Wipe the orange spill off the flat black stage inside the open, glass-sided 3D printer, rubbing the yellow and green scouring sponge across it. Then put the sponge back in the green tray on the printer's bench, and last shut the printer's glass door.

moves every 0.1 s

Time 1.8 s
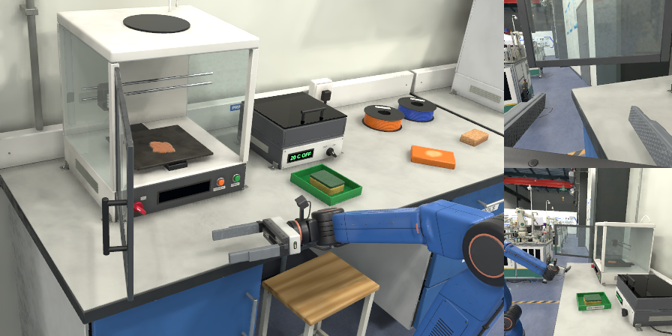C526 R502701548406508468470520593128

R501498499
R502498501502500500500
R504498503504500499500
R508498507507499498500
R512497512512499496500
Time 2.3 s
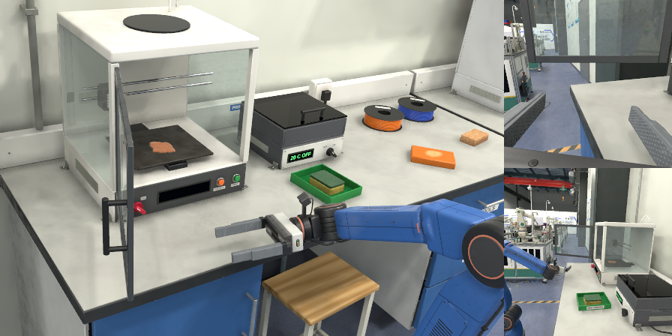C526 R504701551406512468470514594128

R515497515515498495500
R517496517517498495500
R518497519518497494500
R519497519519497494500
R519497520519497494500
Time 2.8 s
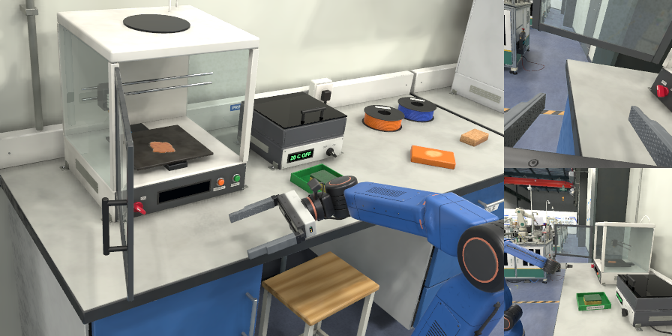C526 R514700561410532471465487593128

R519496519518496495500
R520496520518496495500
R520496521518496494500
R520496520518496494500
R520496521518495495500
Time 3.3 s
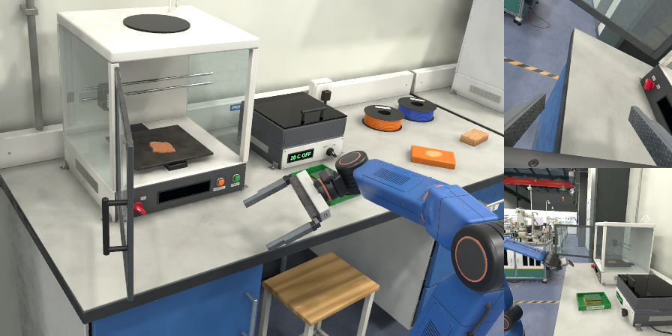C526 R524699572416550477455462581128

R520496521518495495500
R520496522518495494500
R521496522518495494500
R521496523518495494500
R522496523518495495500
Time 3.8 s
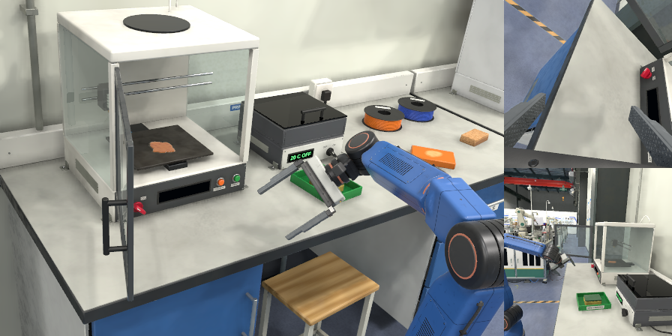C526 R535698584424564488443444560128

R522495523518494495500
R522495524517494494500
R522496524517494493500
R523496524517494493500
R523495524517493494500
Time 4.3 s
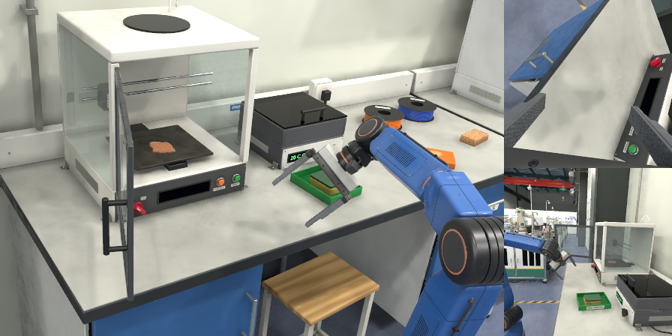C526 R547696597433574501431436534128

R523495526517493494500
R524496526517493493460
R524495526517493493460
R524495526517493493460
R524496527516493492500
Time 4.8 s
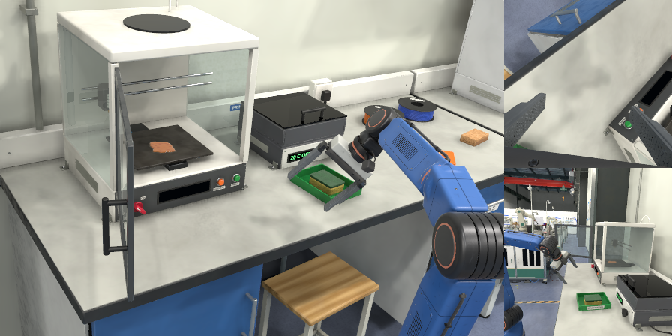C526 R560694611441579515420440504123

R524496528516492492500
R524496528516492492476
R524495527516492492500
R524495527516492492500
R524496527516491492500
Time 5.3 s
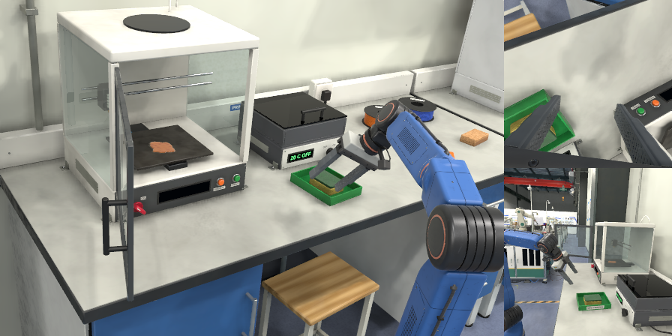C526 R573693626450581530414456475084

R523496527515491492500
R522496526515491492500
R522496526515491492500
R522496526516491492500
R520499527515491492500
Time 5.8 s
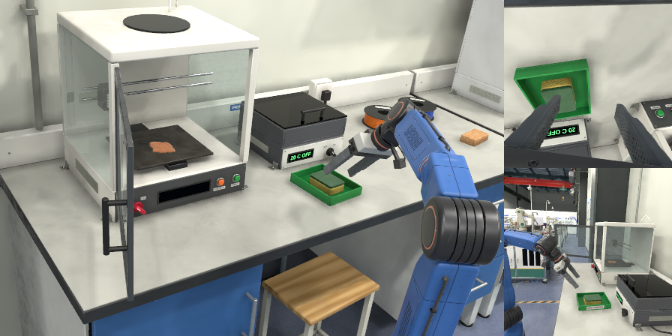C526 R584692641455578543416479451084

R518501527515491492500
R514506527514492492500
R509511526512494493500
R504513521508496495500
R499512514504498497500
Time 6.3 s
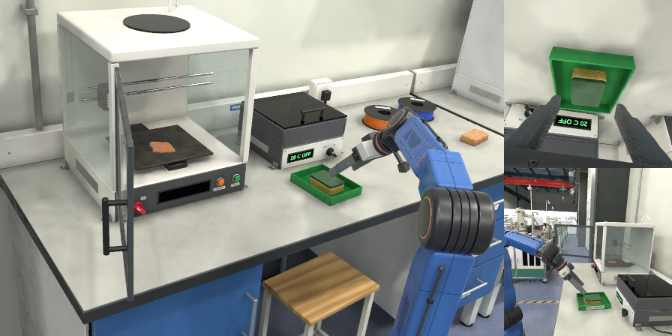C526 R590698654459575552421499438084

R498507506
R499503502
hold
hold
hold
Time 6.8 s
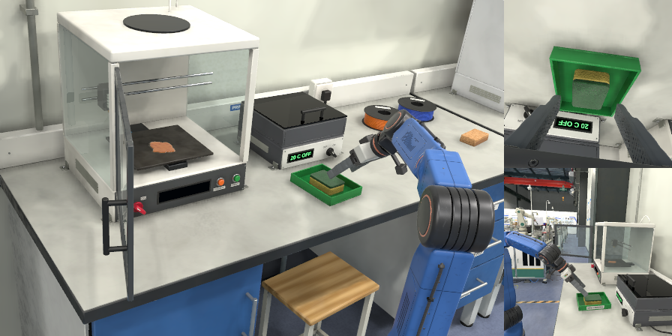C526 R589700655459575552421500438084

hold
R501497498
R501496498
R501496498
hold
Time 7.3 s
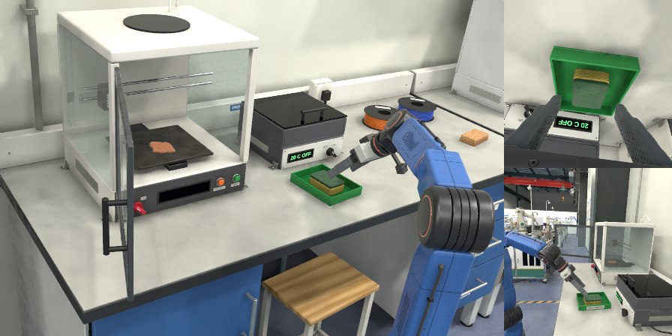C526 R589699655459575552421500438084

hold
R498501502
R495505505
R490512511
R486516515501499500500
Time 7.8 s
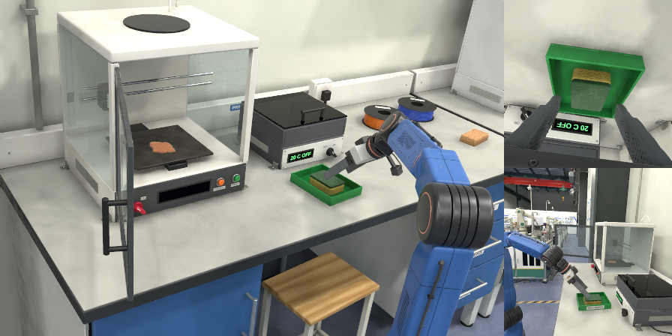C526 R586703659459575552421500438084

R485520517
R487521515
R491517510
R495511505
R498504501
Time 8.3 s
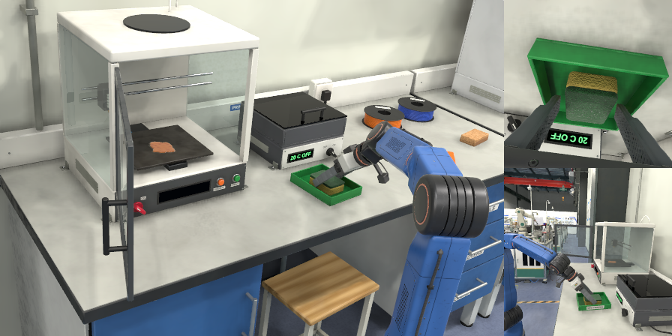C526 R580713665459574553422501438084

hold
hold
R501498499500499500460
R501498499500499500460
R500498499500500501460
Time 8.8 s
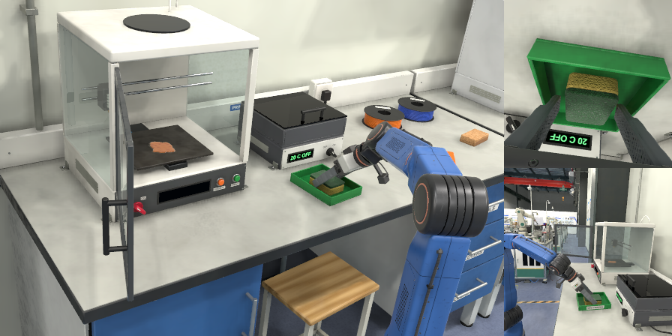C526 R581713665458574552422500437084

hold
R501498499500500500460
R501498499500500500490
hold
hold
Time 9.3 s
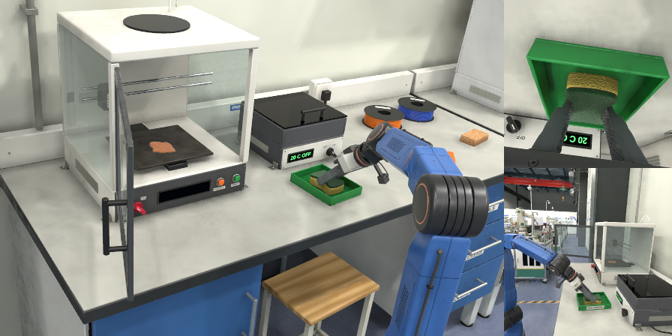C526 R580713665458574552422500437044

R501498499500500500492
hold
hold
R500499499
hold
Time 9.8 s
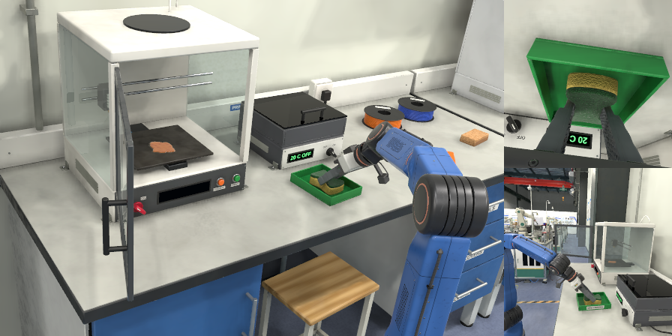C526 R580713665458574552422500437039

hold
hold
hold
R500493499
R499485498
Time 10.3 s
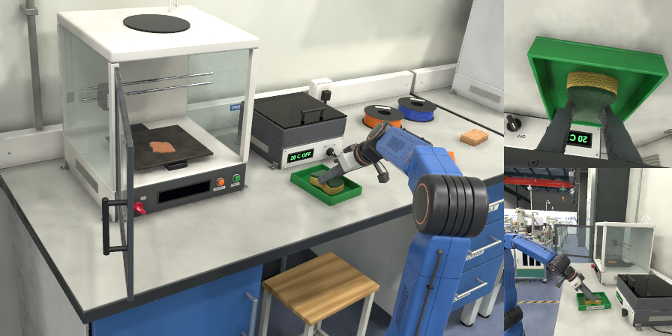C526 R580711665458574552422500437039

R494474493
R487466488
R476464480
R467469473
R461474468500499500500
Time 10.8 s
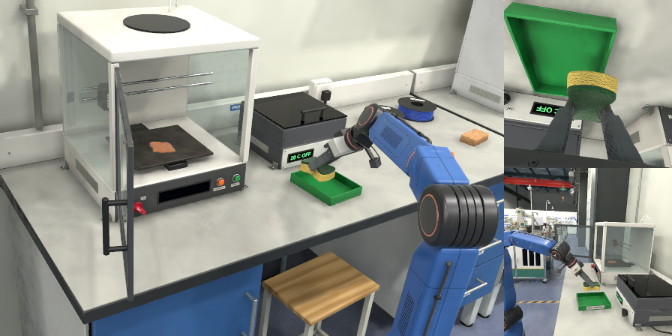C526 R568696656458574552422500438038

R460480467
R459484466
R458485465
R458485466500499500500
R458485467500498500500
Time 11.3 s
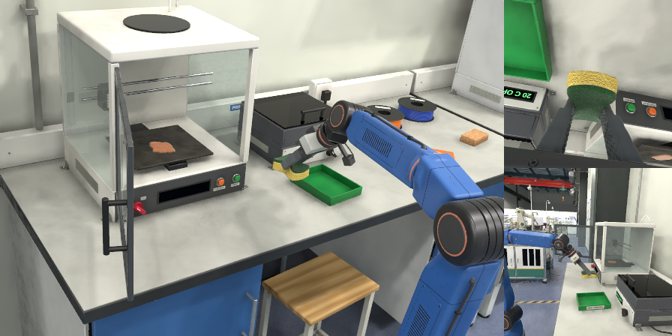C526 R545688639458574552422501437038

R457486468
R455486471
R452485476
R450484482
R449485491499500501500
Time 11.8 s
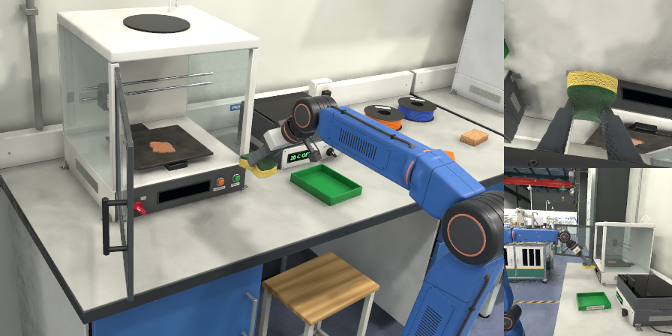C526 R520681627458574552423501436038

R448485500499501501500
R449486511500502501500
R451487519500502501500
R453490526500502501500
R456493531501503501500
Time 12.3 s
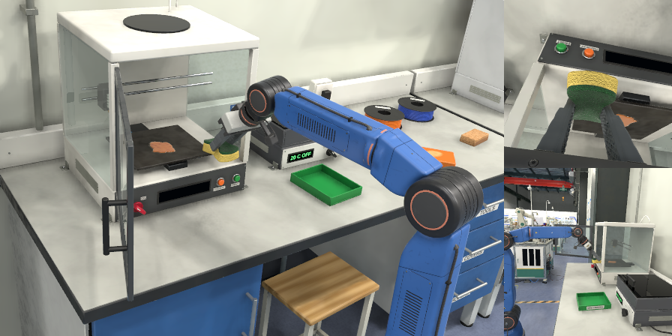C526 R493676637460575553420500440038

R458496535501503501500
R461498537501503501500
R464502538
R468504536501502500500
R476506529
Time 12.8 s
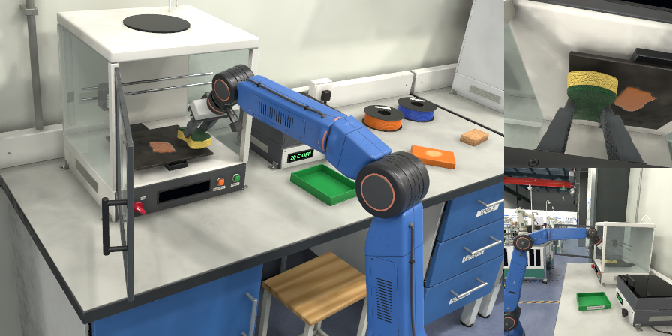C526 R474678656463575555417501444038

R484507520501501501500
R491506513501501501500
R495505508
R498502503
hold
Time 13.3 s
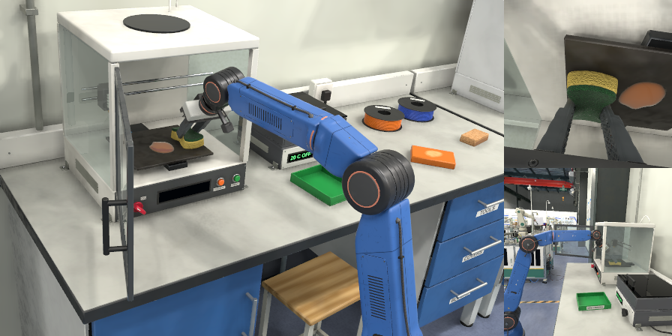C526 R470682662463575556417500444038

hold
hold
R497500497
R489503493
R480504487
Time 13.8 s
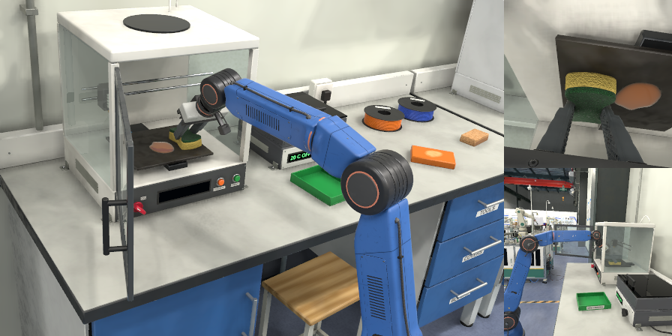C526 R467683660463574556417501445039

R472502481
R468500477
R467499476
R467499476
R467500476
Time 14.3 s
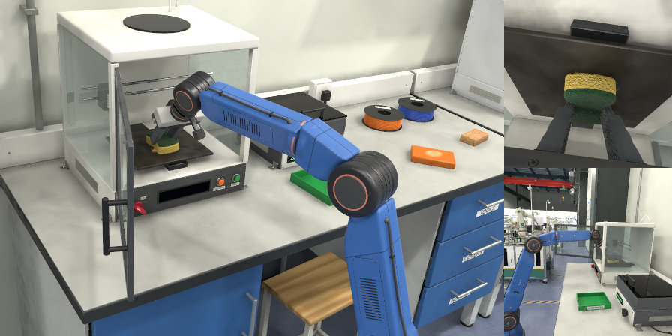C526 R451683650463574556417501445039

R472500476
R480499476
R494499482
R511500493
R526500505
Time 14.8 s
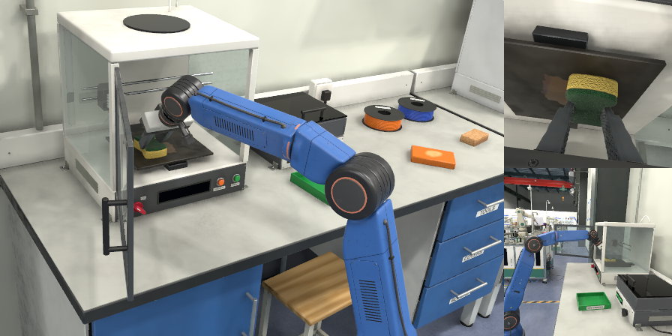C526 R447683643463574556417500444039

R535499516
R538499523
R539499525
R534500524
R525500523
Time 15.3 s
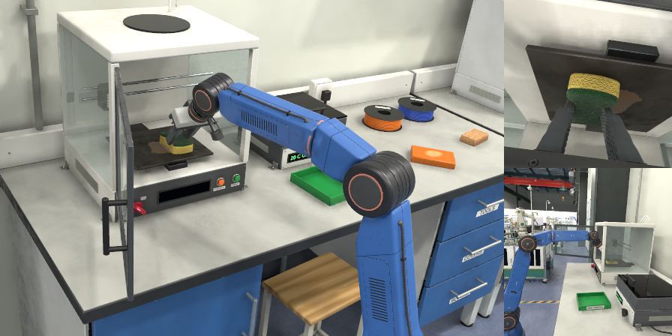C526 R465683654462574556417500444039

R509499517
R491499507
R476500493
R467500482
R464499475
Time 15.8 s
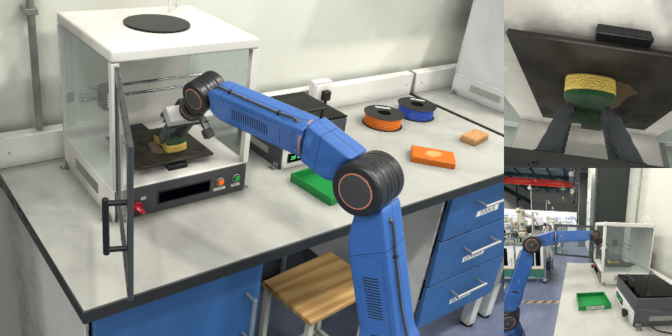C526 R456683653463574556417501445039

R462499473
R467500474
R476500474
R493500481
R513500493
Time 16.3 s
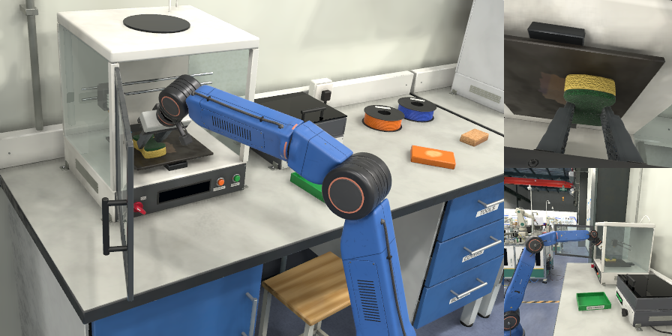C526 R445683643463574556417501445039

R530499508
R541499520
R545500528
R547499530
R541500529
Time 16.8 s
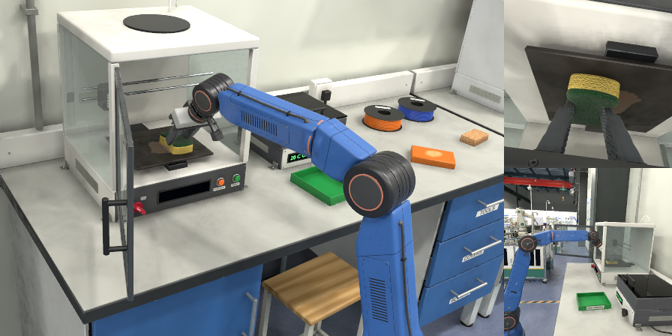C526 R466683654462574556417500444039

R531500528
R519500521
R509500511
hold
hold
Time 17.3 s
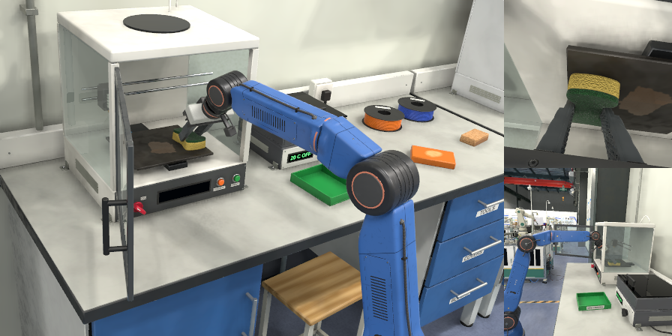C526 R472683661462574556417500444039

hold
R504494496
R507489491
R515486480
R523485469500499500500
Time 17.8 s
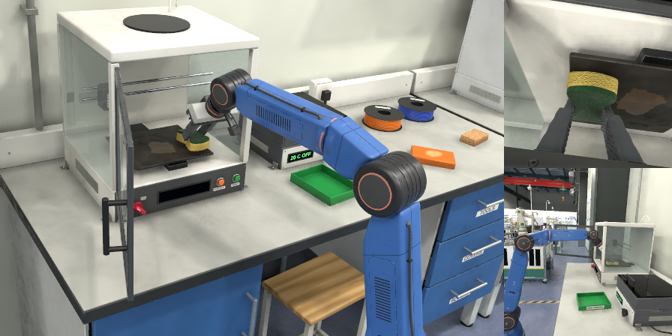C526 R476680656463574556417500444038

R531486460500498500500
R535491457500498500500
R538496457500497500500
R540499459499497500500
R544501464499497499500
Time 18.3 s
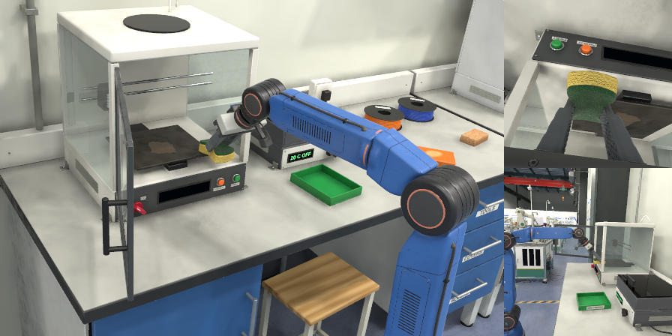C526 R495678634460574554420500440038

R547502469500497499500
R550504476500497500500
R552506483499497500500
R554507493499498499500
R553508503
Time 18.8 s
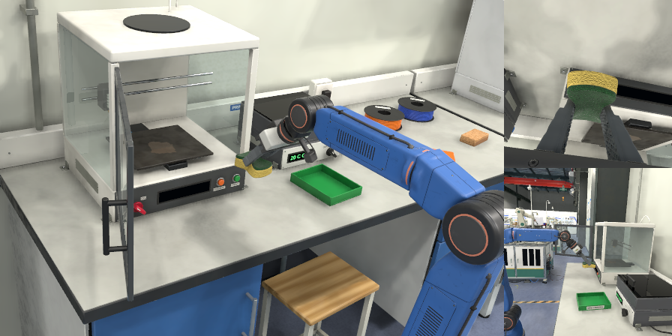C526 R522682626457574552423500436038

R551509513500499499500
R549509522
R547509528
R545509531
R544509533
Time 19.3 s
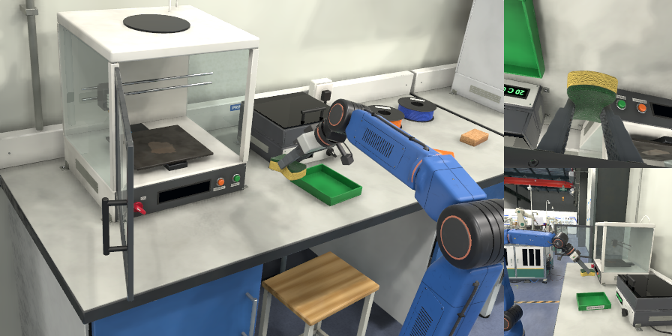C526 R547687639457574551424500435038

R543509535500501500500
R542510536
R541511535
R540514534
R539519532
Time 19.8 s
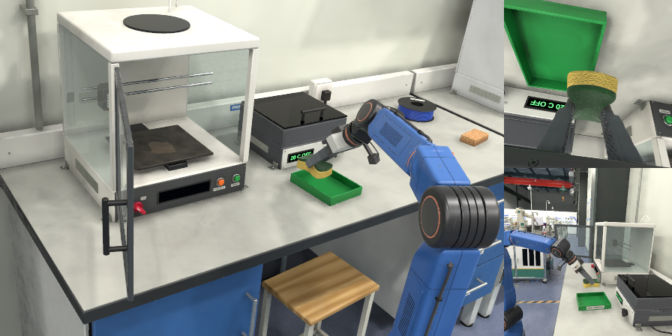C526 R569695657457574551423499436038

R534527527
R526531520
R516529512
R509523506
R504516501
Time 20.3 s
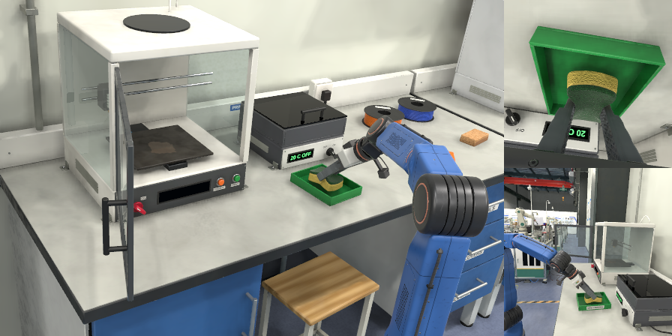C526 R580710665457574551423500436038

R502512500
R500505499
R500501499
hold
hold
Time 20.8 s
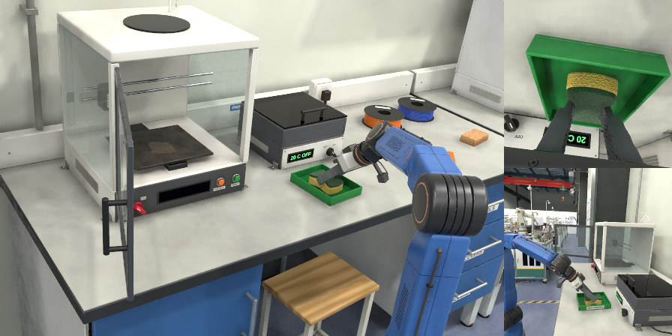C526 R580713665457574551423500436039

R500499499500500500540
R500499499500500500540
R500499499500500500540
R501499499500500500540
R501499499500500500540
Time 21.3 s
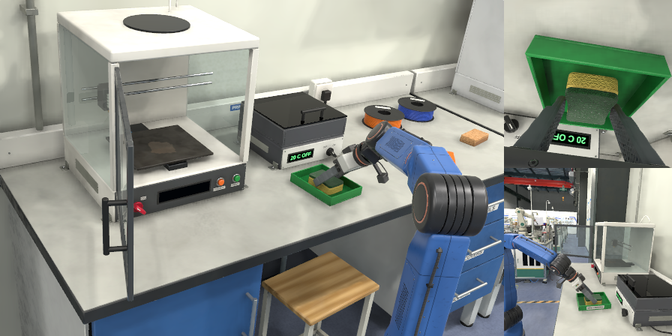C526 R580713665457574551423500436079

R500498499500500500516
R500497498
hold
hold
hold
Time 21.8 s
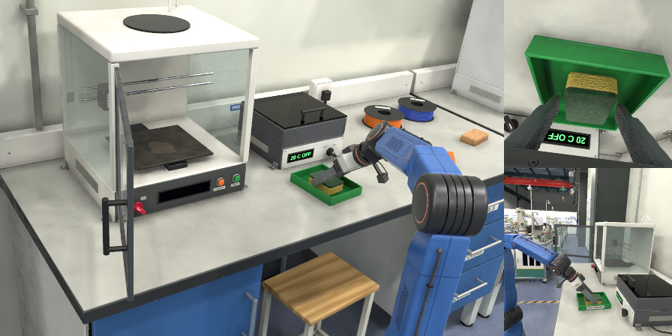C526 R580713665457574551423500436084

R501491498
R501483495
R500472486
R497464477500500499500
R491461468500501499500
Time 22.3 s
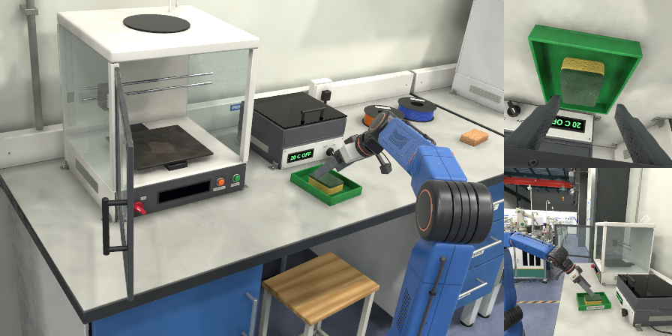C526 R578701659458575552423501436084

R485464461499501499460
R481468456499501499460
R478473454499501499460
R476476453
R476478452499500500500
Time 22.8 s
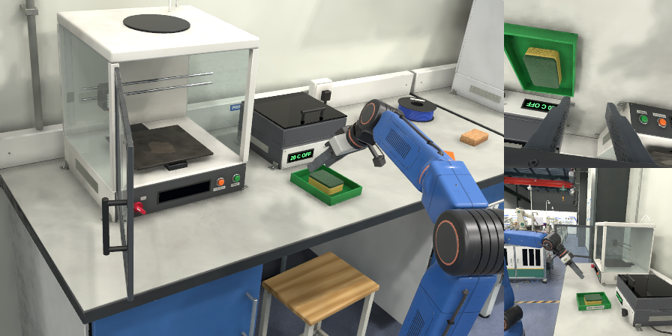C526 R567686636460576552421501438044

R476479451498500500460
R476480451498500499460
R475481452499500499485
R475481452499499500500
R475481451
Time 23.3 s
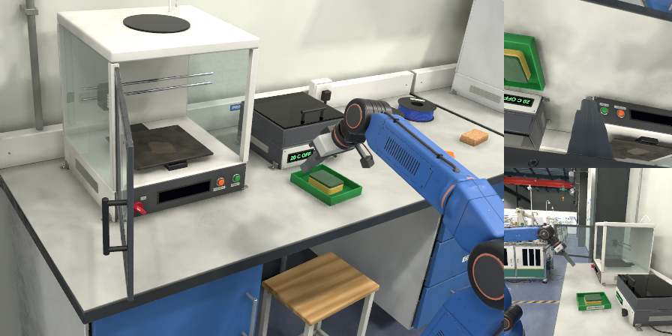C526 R553677611462577551421501439000

R476482452
R477482453499500500500
R477483455498500500500
R477484457
R478486459
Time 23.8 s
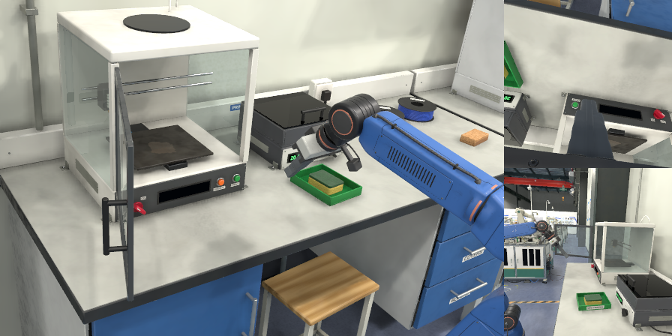C526 R540669587462578550421501439000

R479486459499499500500
R479486459
R478486459
R478486459
R478487459498498500500
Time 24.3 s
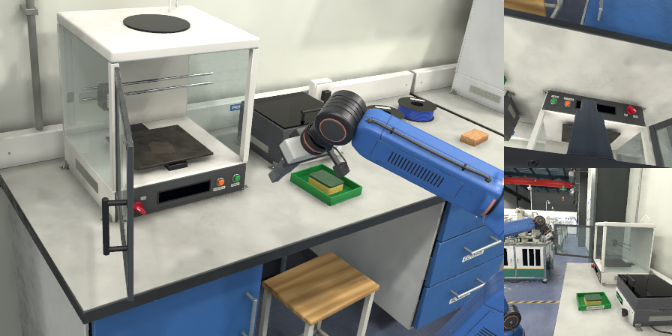C526 R528662566462578550421501439000

R478486459
R477486459
R476486457
R474486454
R473485452
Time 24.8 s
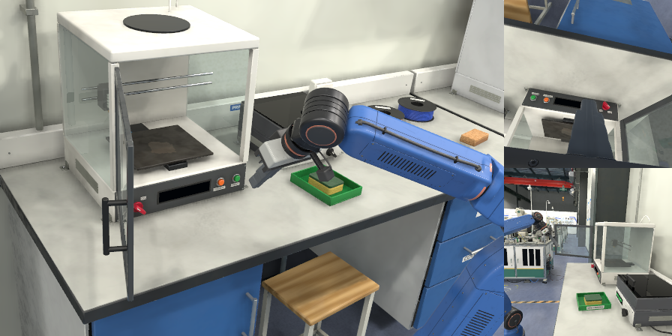C526 R515655543462578549422500438000

R472485451
R473485450
R473485450
R472485450
R472486450500499501500
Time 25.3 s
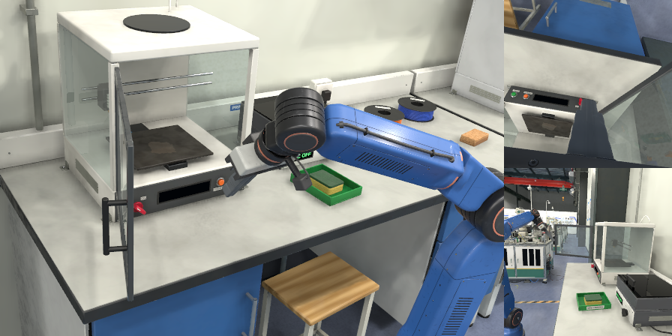C526 R500647518461578549422500438000

R472485451
R472484452501500501500
R471485452
R470484453501500501500
R468483455501500501500
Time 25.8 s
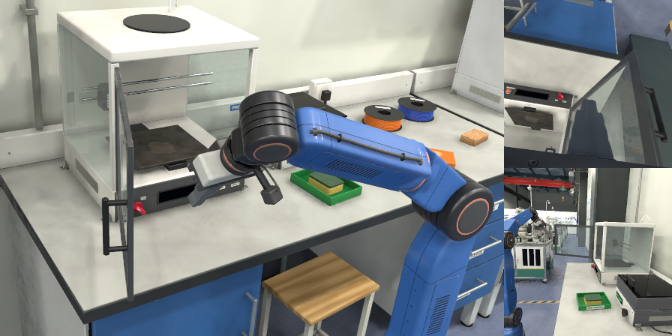C526 R485639493460577550422499438000

R466483457502500501500
R463483459502500502500
R459481464502500502500
R456480470503500502500
R452480479503500502500
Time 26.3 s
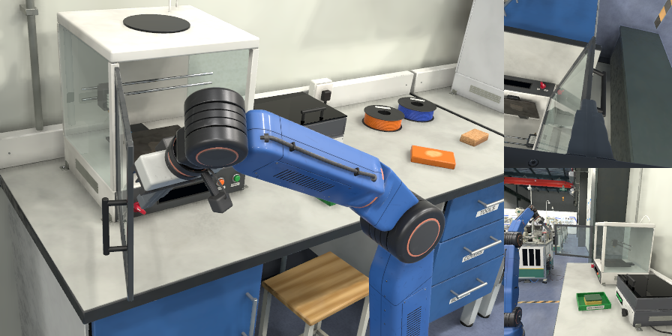C526 R464630474458574553421500438000

R452480491503500502500
R455483507504500502500
R464486521
R476490530502500502500
R487493532
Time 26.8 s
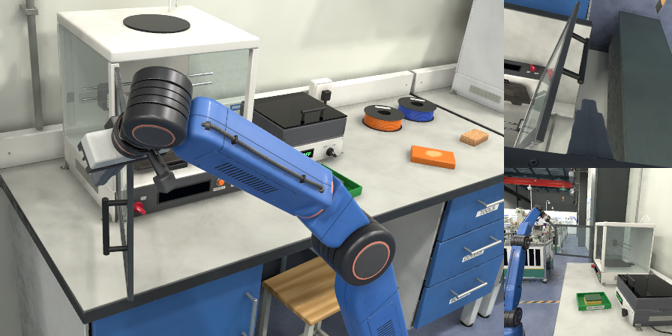C526 R445624481457571556421500439000

R495495526
R498497517
R499498508
hold
hold
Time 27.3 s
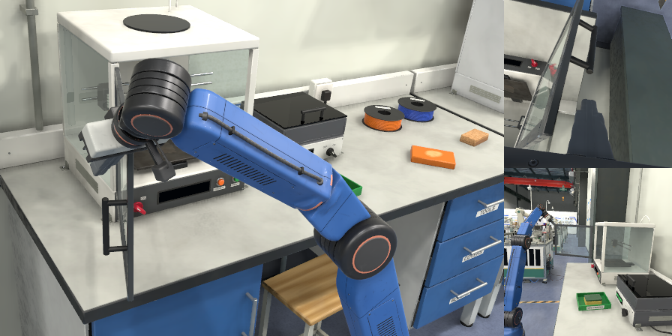C526 R444623487457571556421500439000

hold
hold
hold
R502498501
hold
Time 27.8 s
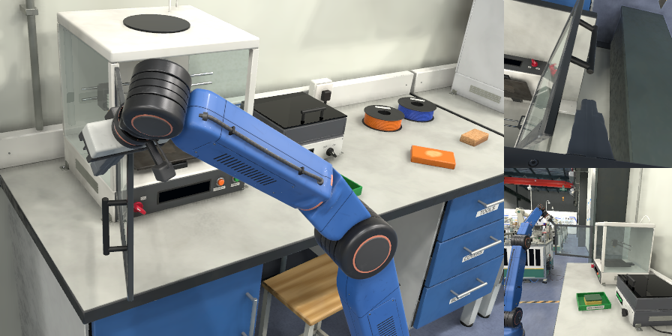C526 R444623488457570556421500439000

R502498501
hold
hold
R505498502
R510498504
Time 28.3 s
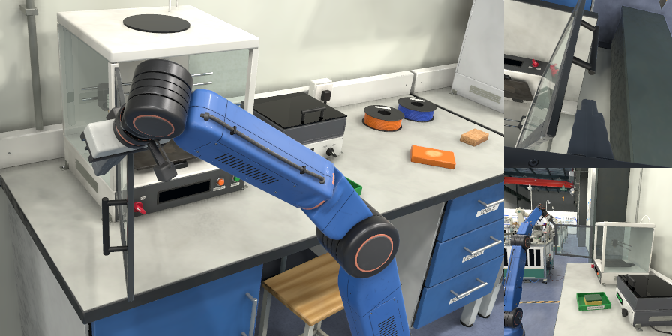C526 R445623488457570556421500439000

R517498507499500499500
R523498509498500498500
R530498513497501498500
R537497516497501498500
R543498521496500497500
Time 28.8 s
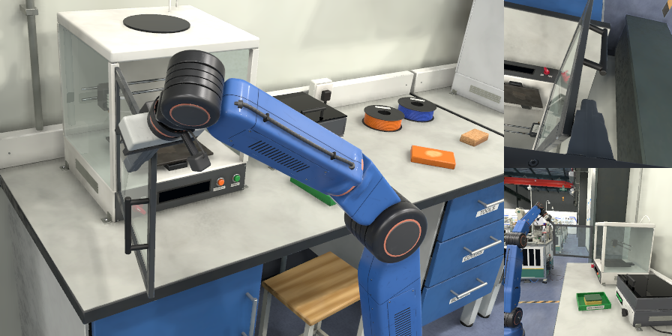C526 R459623494459574554421500439000

R548498525495500497500
R549498529495501497500
R548498531496501497500
R545498534497501497500
R544498536498501498500
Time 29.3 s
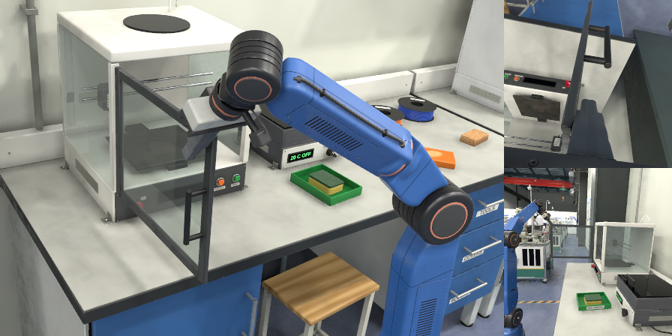C526 R484623511463579549420500440000

R542499538498501498500
R540498539
R537498541499501499500
R535498543500502499500
R531498546500502499500
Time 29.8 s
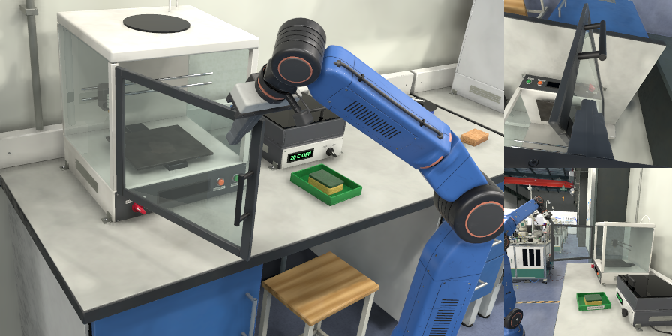C526 R504623533466581548419500442000

R529498547500502500500
R526498548500502500500
R524498549500503500500
R519498551501503500500
R517498552
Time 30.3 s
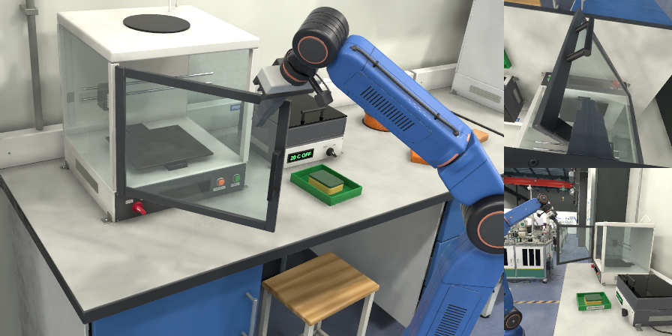C526 R516623560467581548417499445000

R514498553501502500500
R512497554501503500500
R509497554
R507498555502502500500
R504498555502503500500
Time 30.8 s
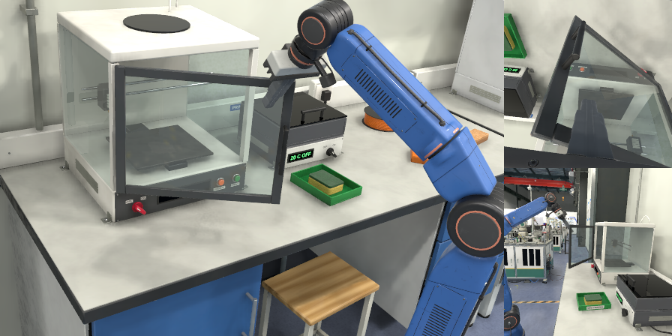C526 R522623589469581549415500447000

R500498555
R496498556501502500500
R494498556
R491498553502502500500
R488497549
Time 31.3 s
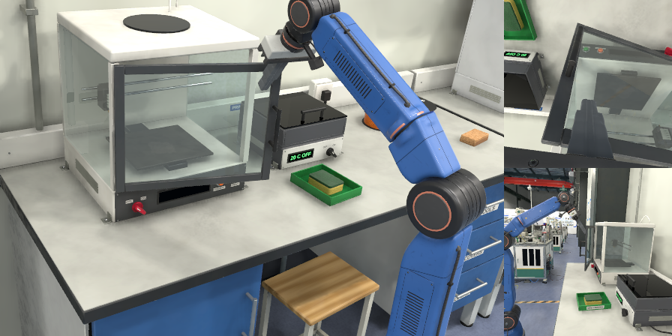C526 R520623618471581551413500450000

R487497542502501501500
R488498534
R491498523
R492498516
R493497512
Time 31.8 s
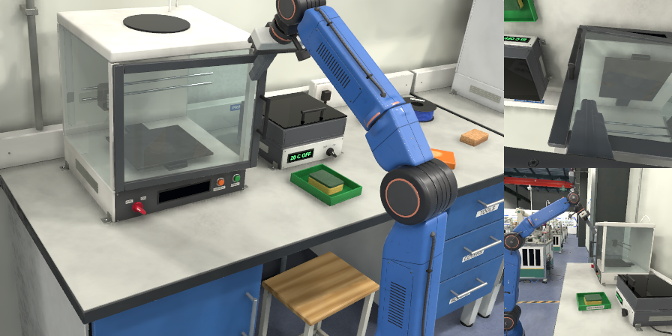C526 R514623634470580552413500450000

R494497510
R495498509501500500500
R496498507
R498498504
hold
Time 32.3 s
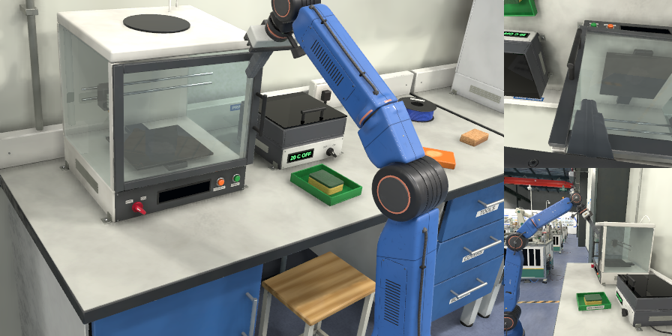C526 R512623637470580552413500450000

hold
R499498503
R497498505
R496498506
R496498506
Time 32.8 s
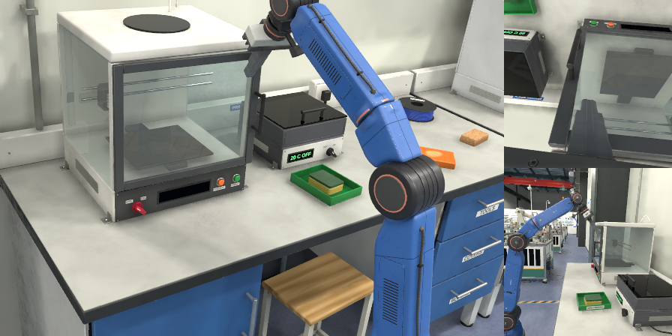C526 R511623638471580552413500450000

R497498505
R497498506
R496498506
R501498499500500500500
R501498499502500501500
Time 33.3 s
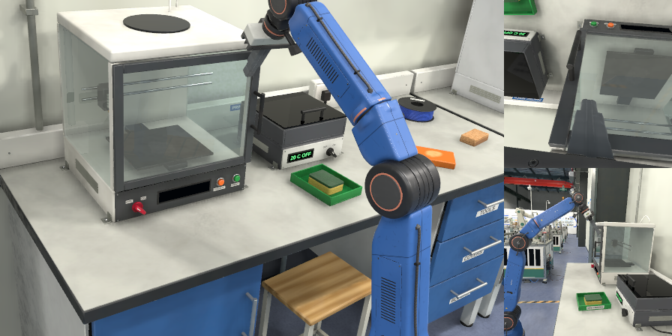C526 R511623639471581550413500450000

hold
hold
R500497499
hold
hold
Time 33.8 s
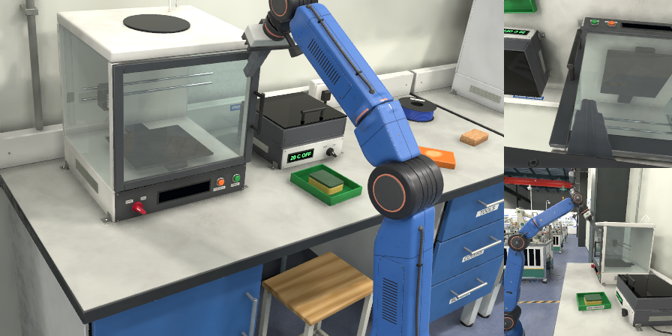C526 R511623639471580552413500450000

R502497497501500501500
R504497492501500501540
R510497483501500501540
R515496474501500500540
R519495466500500500540
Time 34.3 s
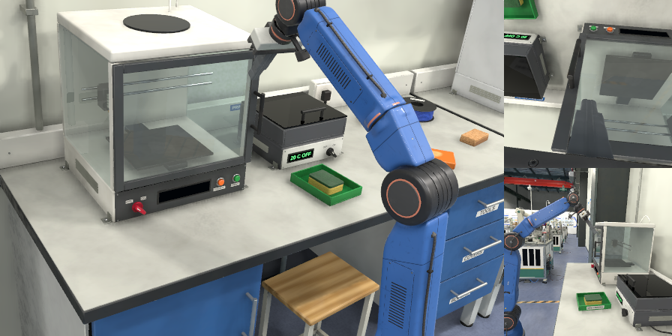C526 R515623632470579553413500450000

R521496463500500500540
R522496464500500500540
R520497466500500500540
R515498474499500500540
R511497482499500500540
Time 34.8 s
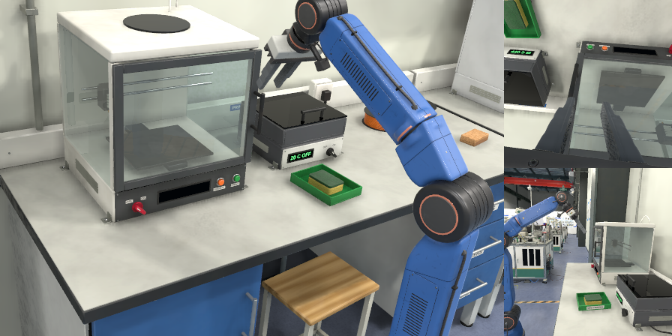C526 R524622616470579553413500450054

R506498491499500500540
R503498496500500500540
R500498499500500499540
R500498499500500499530
R500498498500500500500
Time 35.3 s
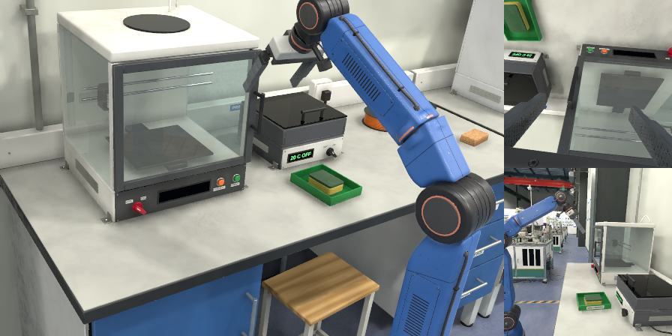C526 R525622615470580553413500450128

R501498498
hold
hold
hold
hold
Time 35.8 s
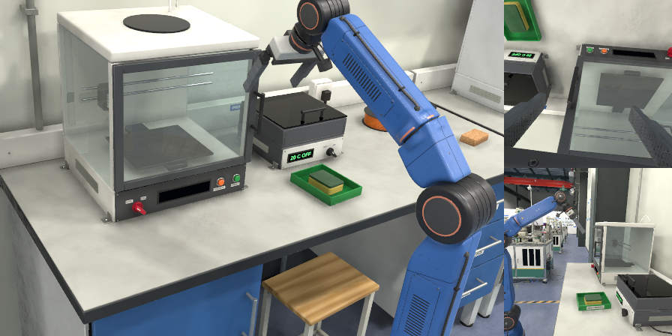C526 R525622614470580553413500450128

hold
hold
hold
hold
hold
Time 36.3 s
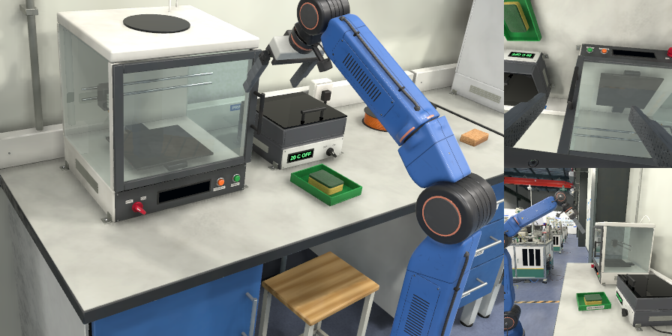C526 R525622614470580553413500450128

hold
hold
hold
hold
hold
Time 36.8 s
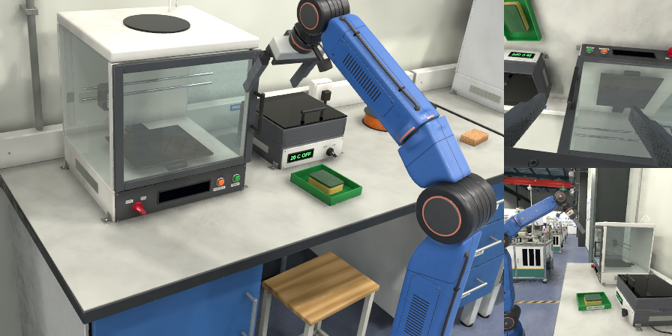C526 R525622614470580553413500450128

done
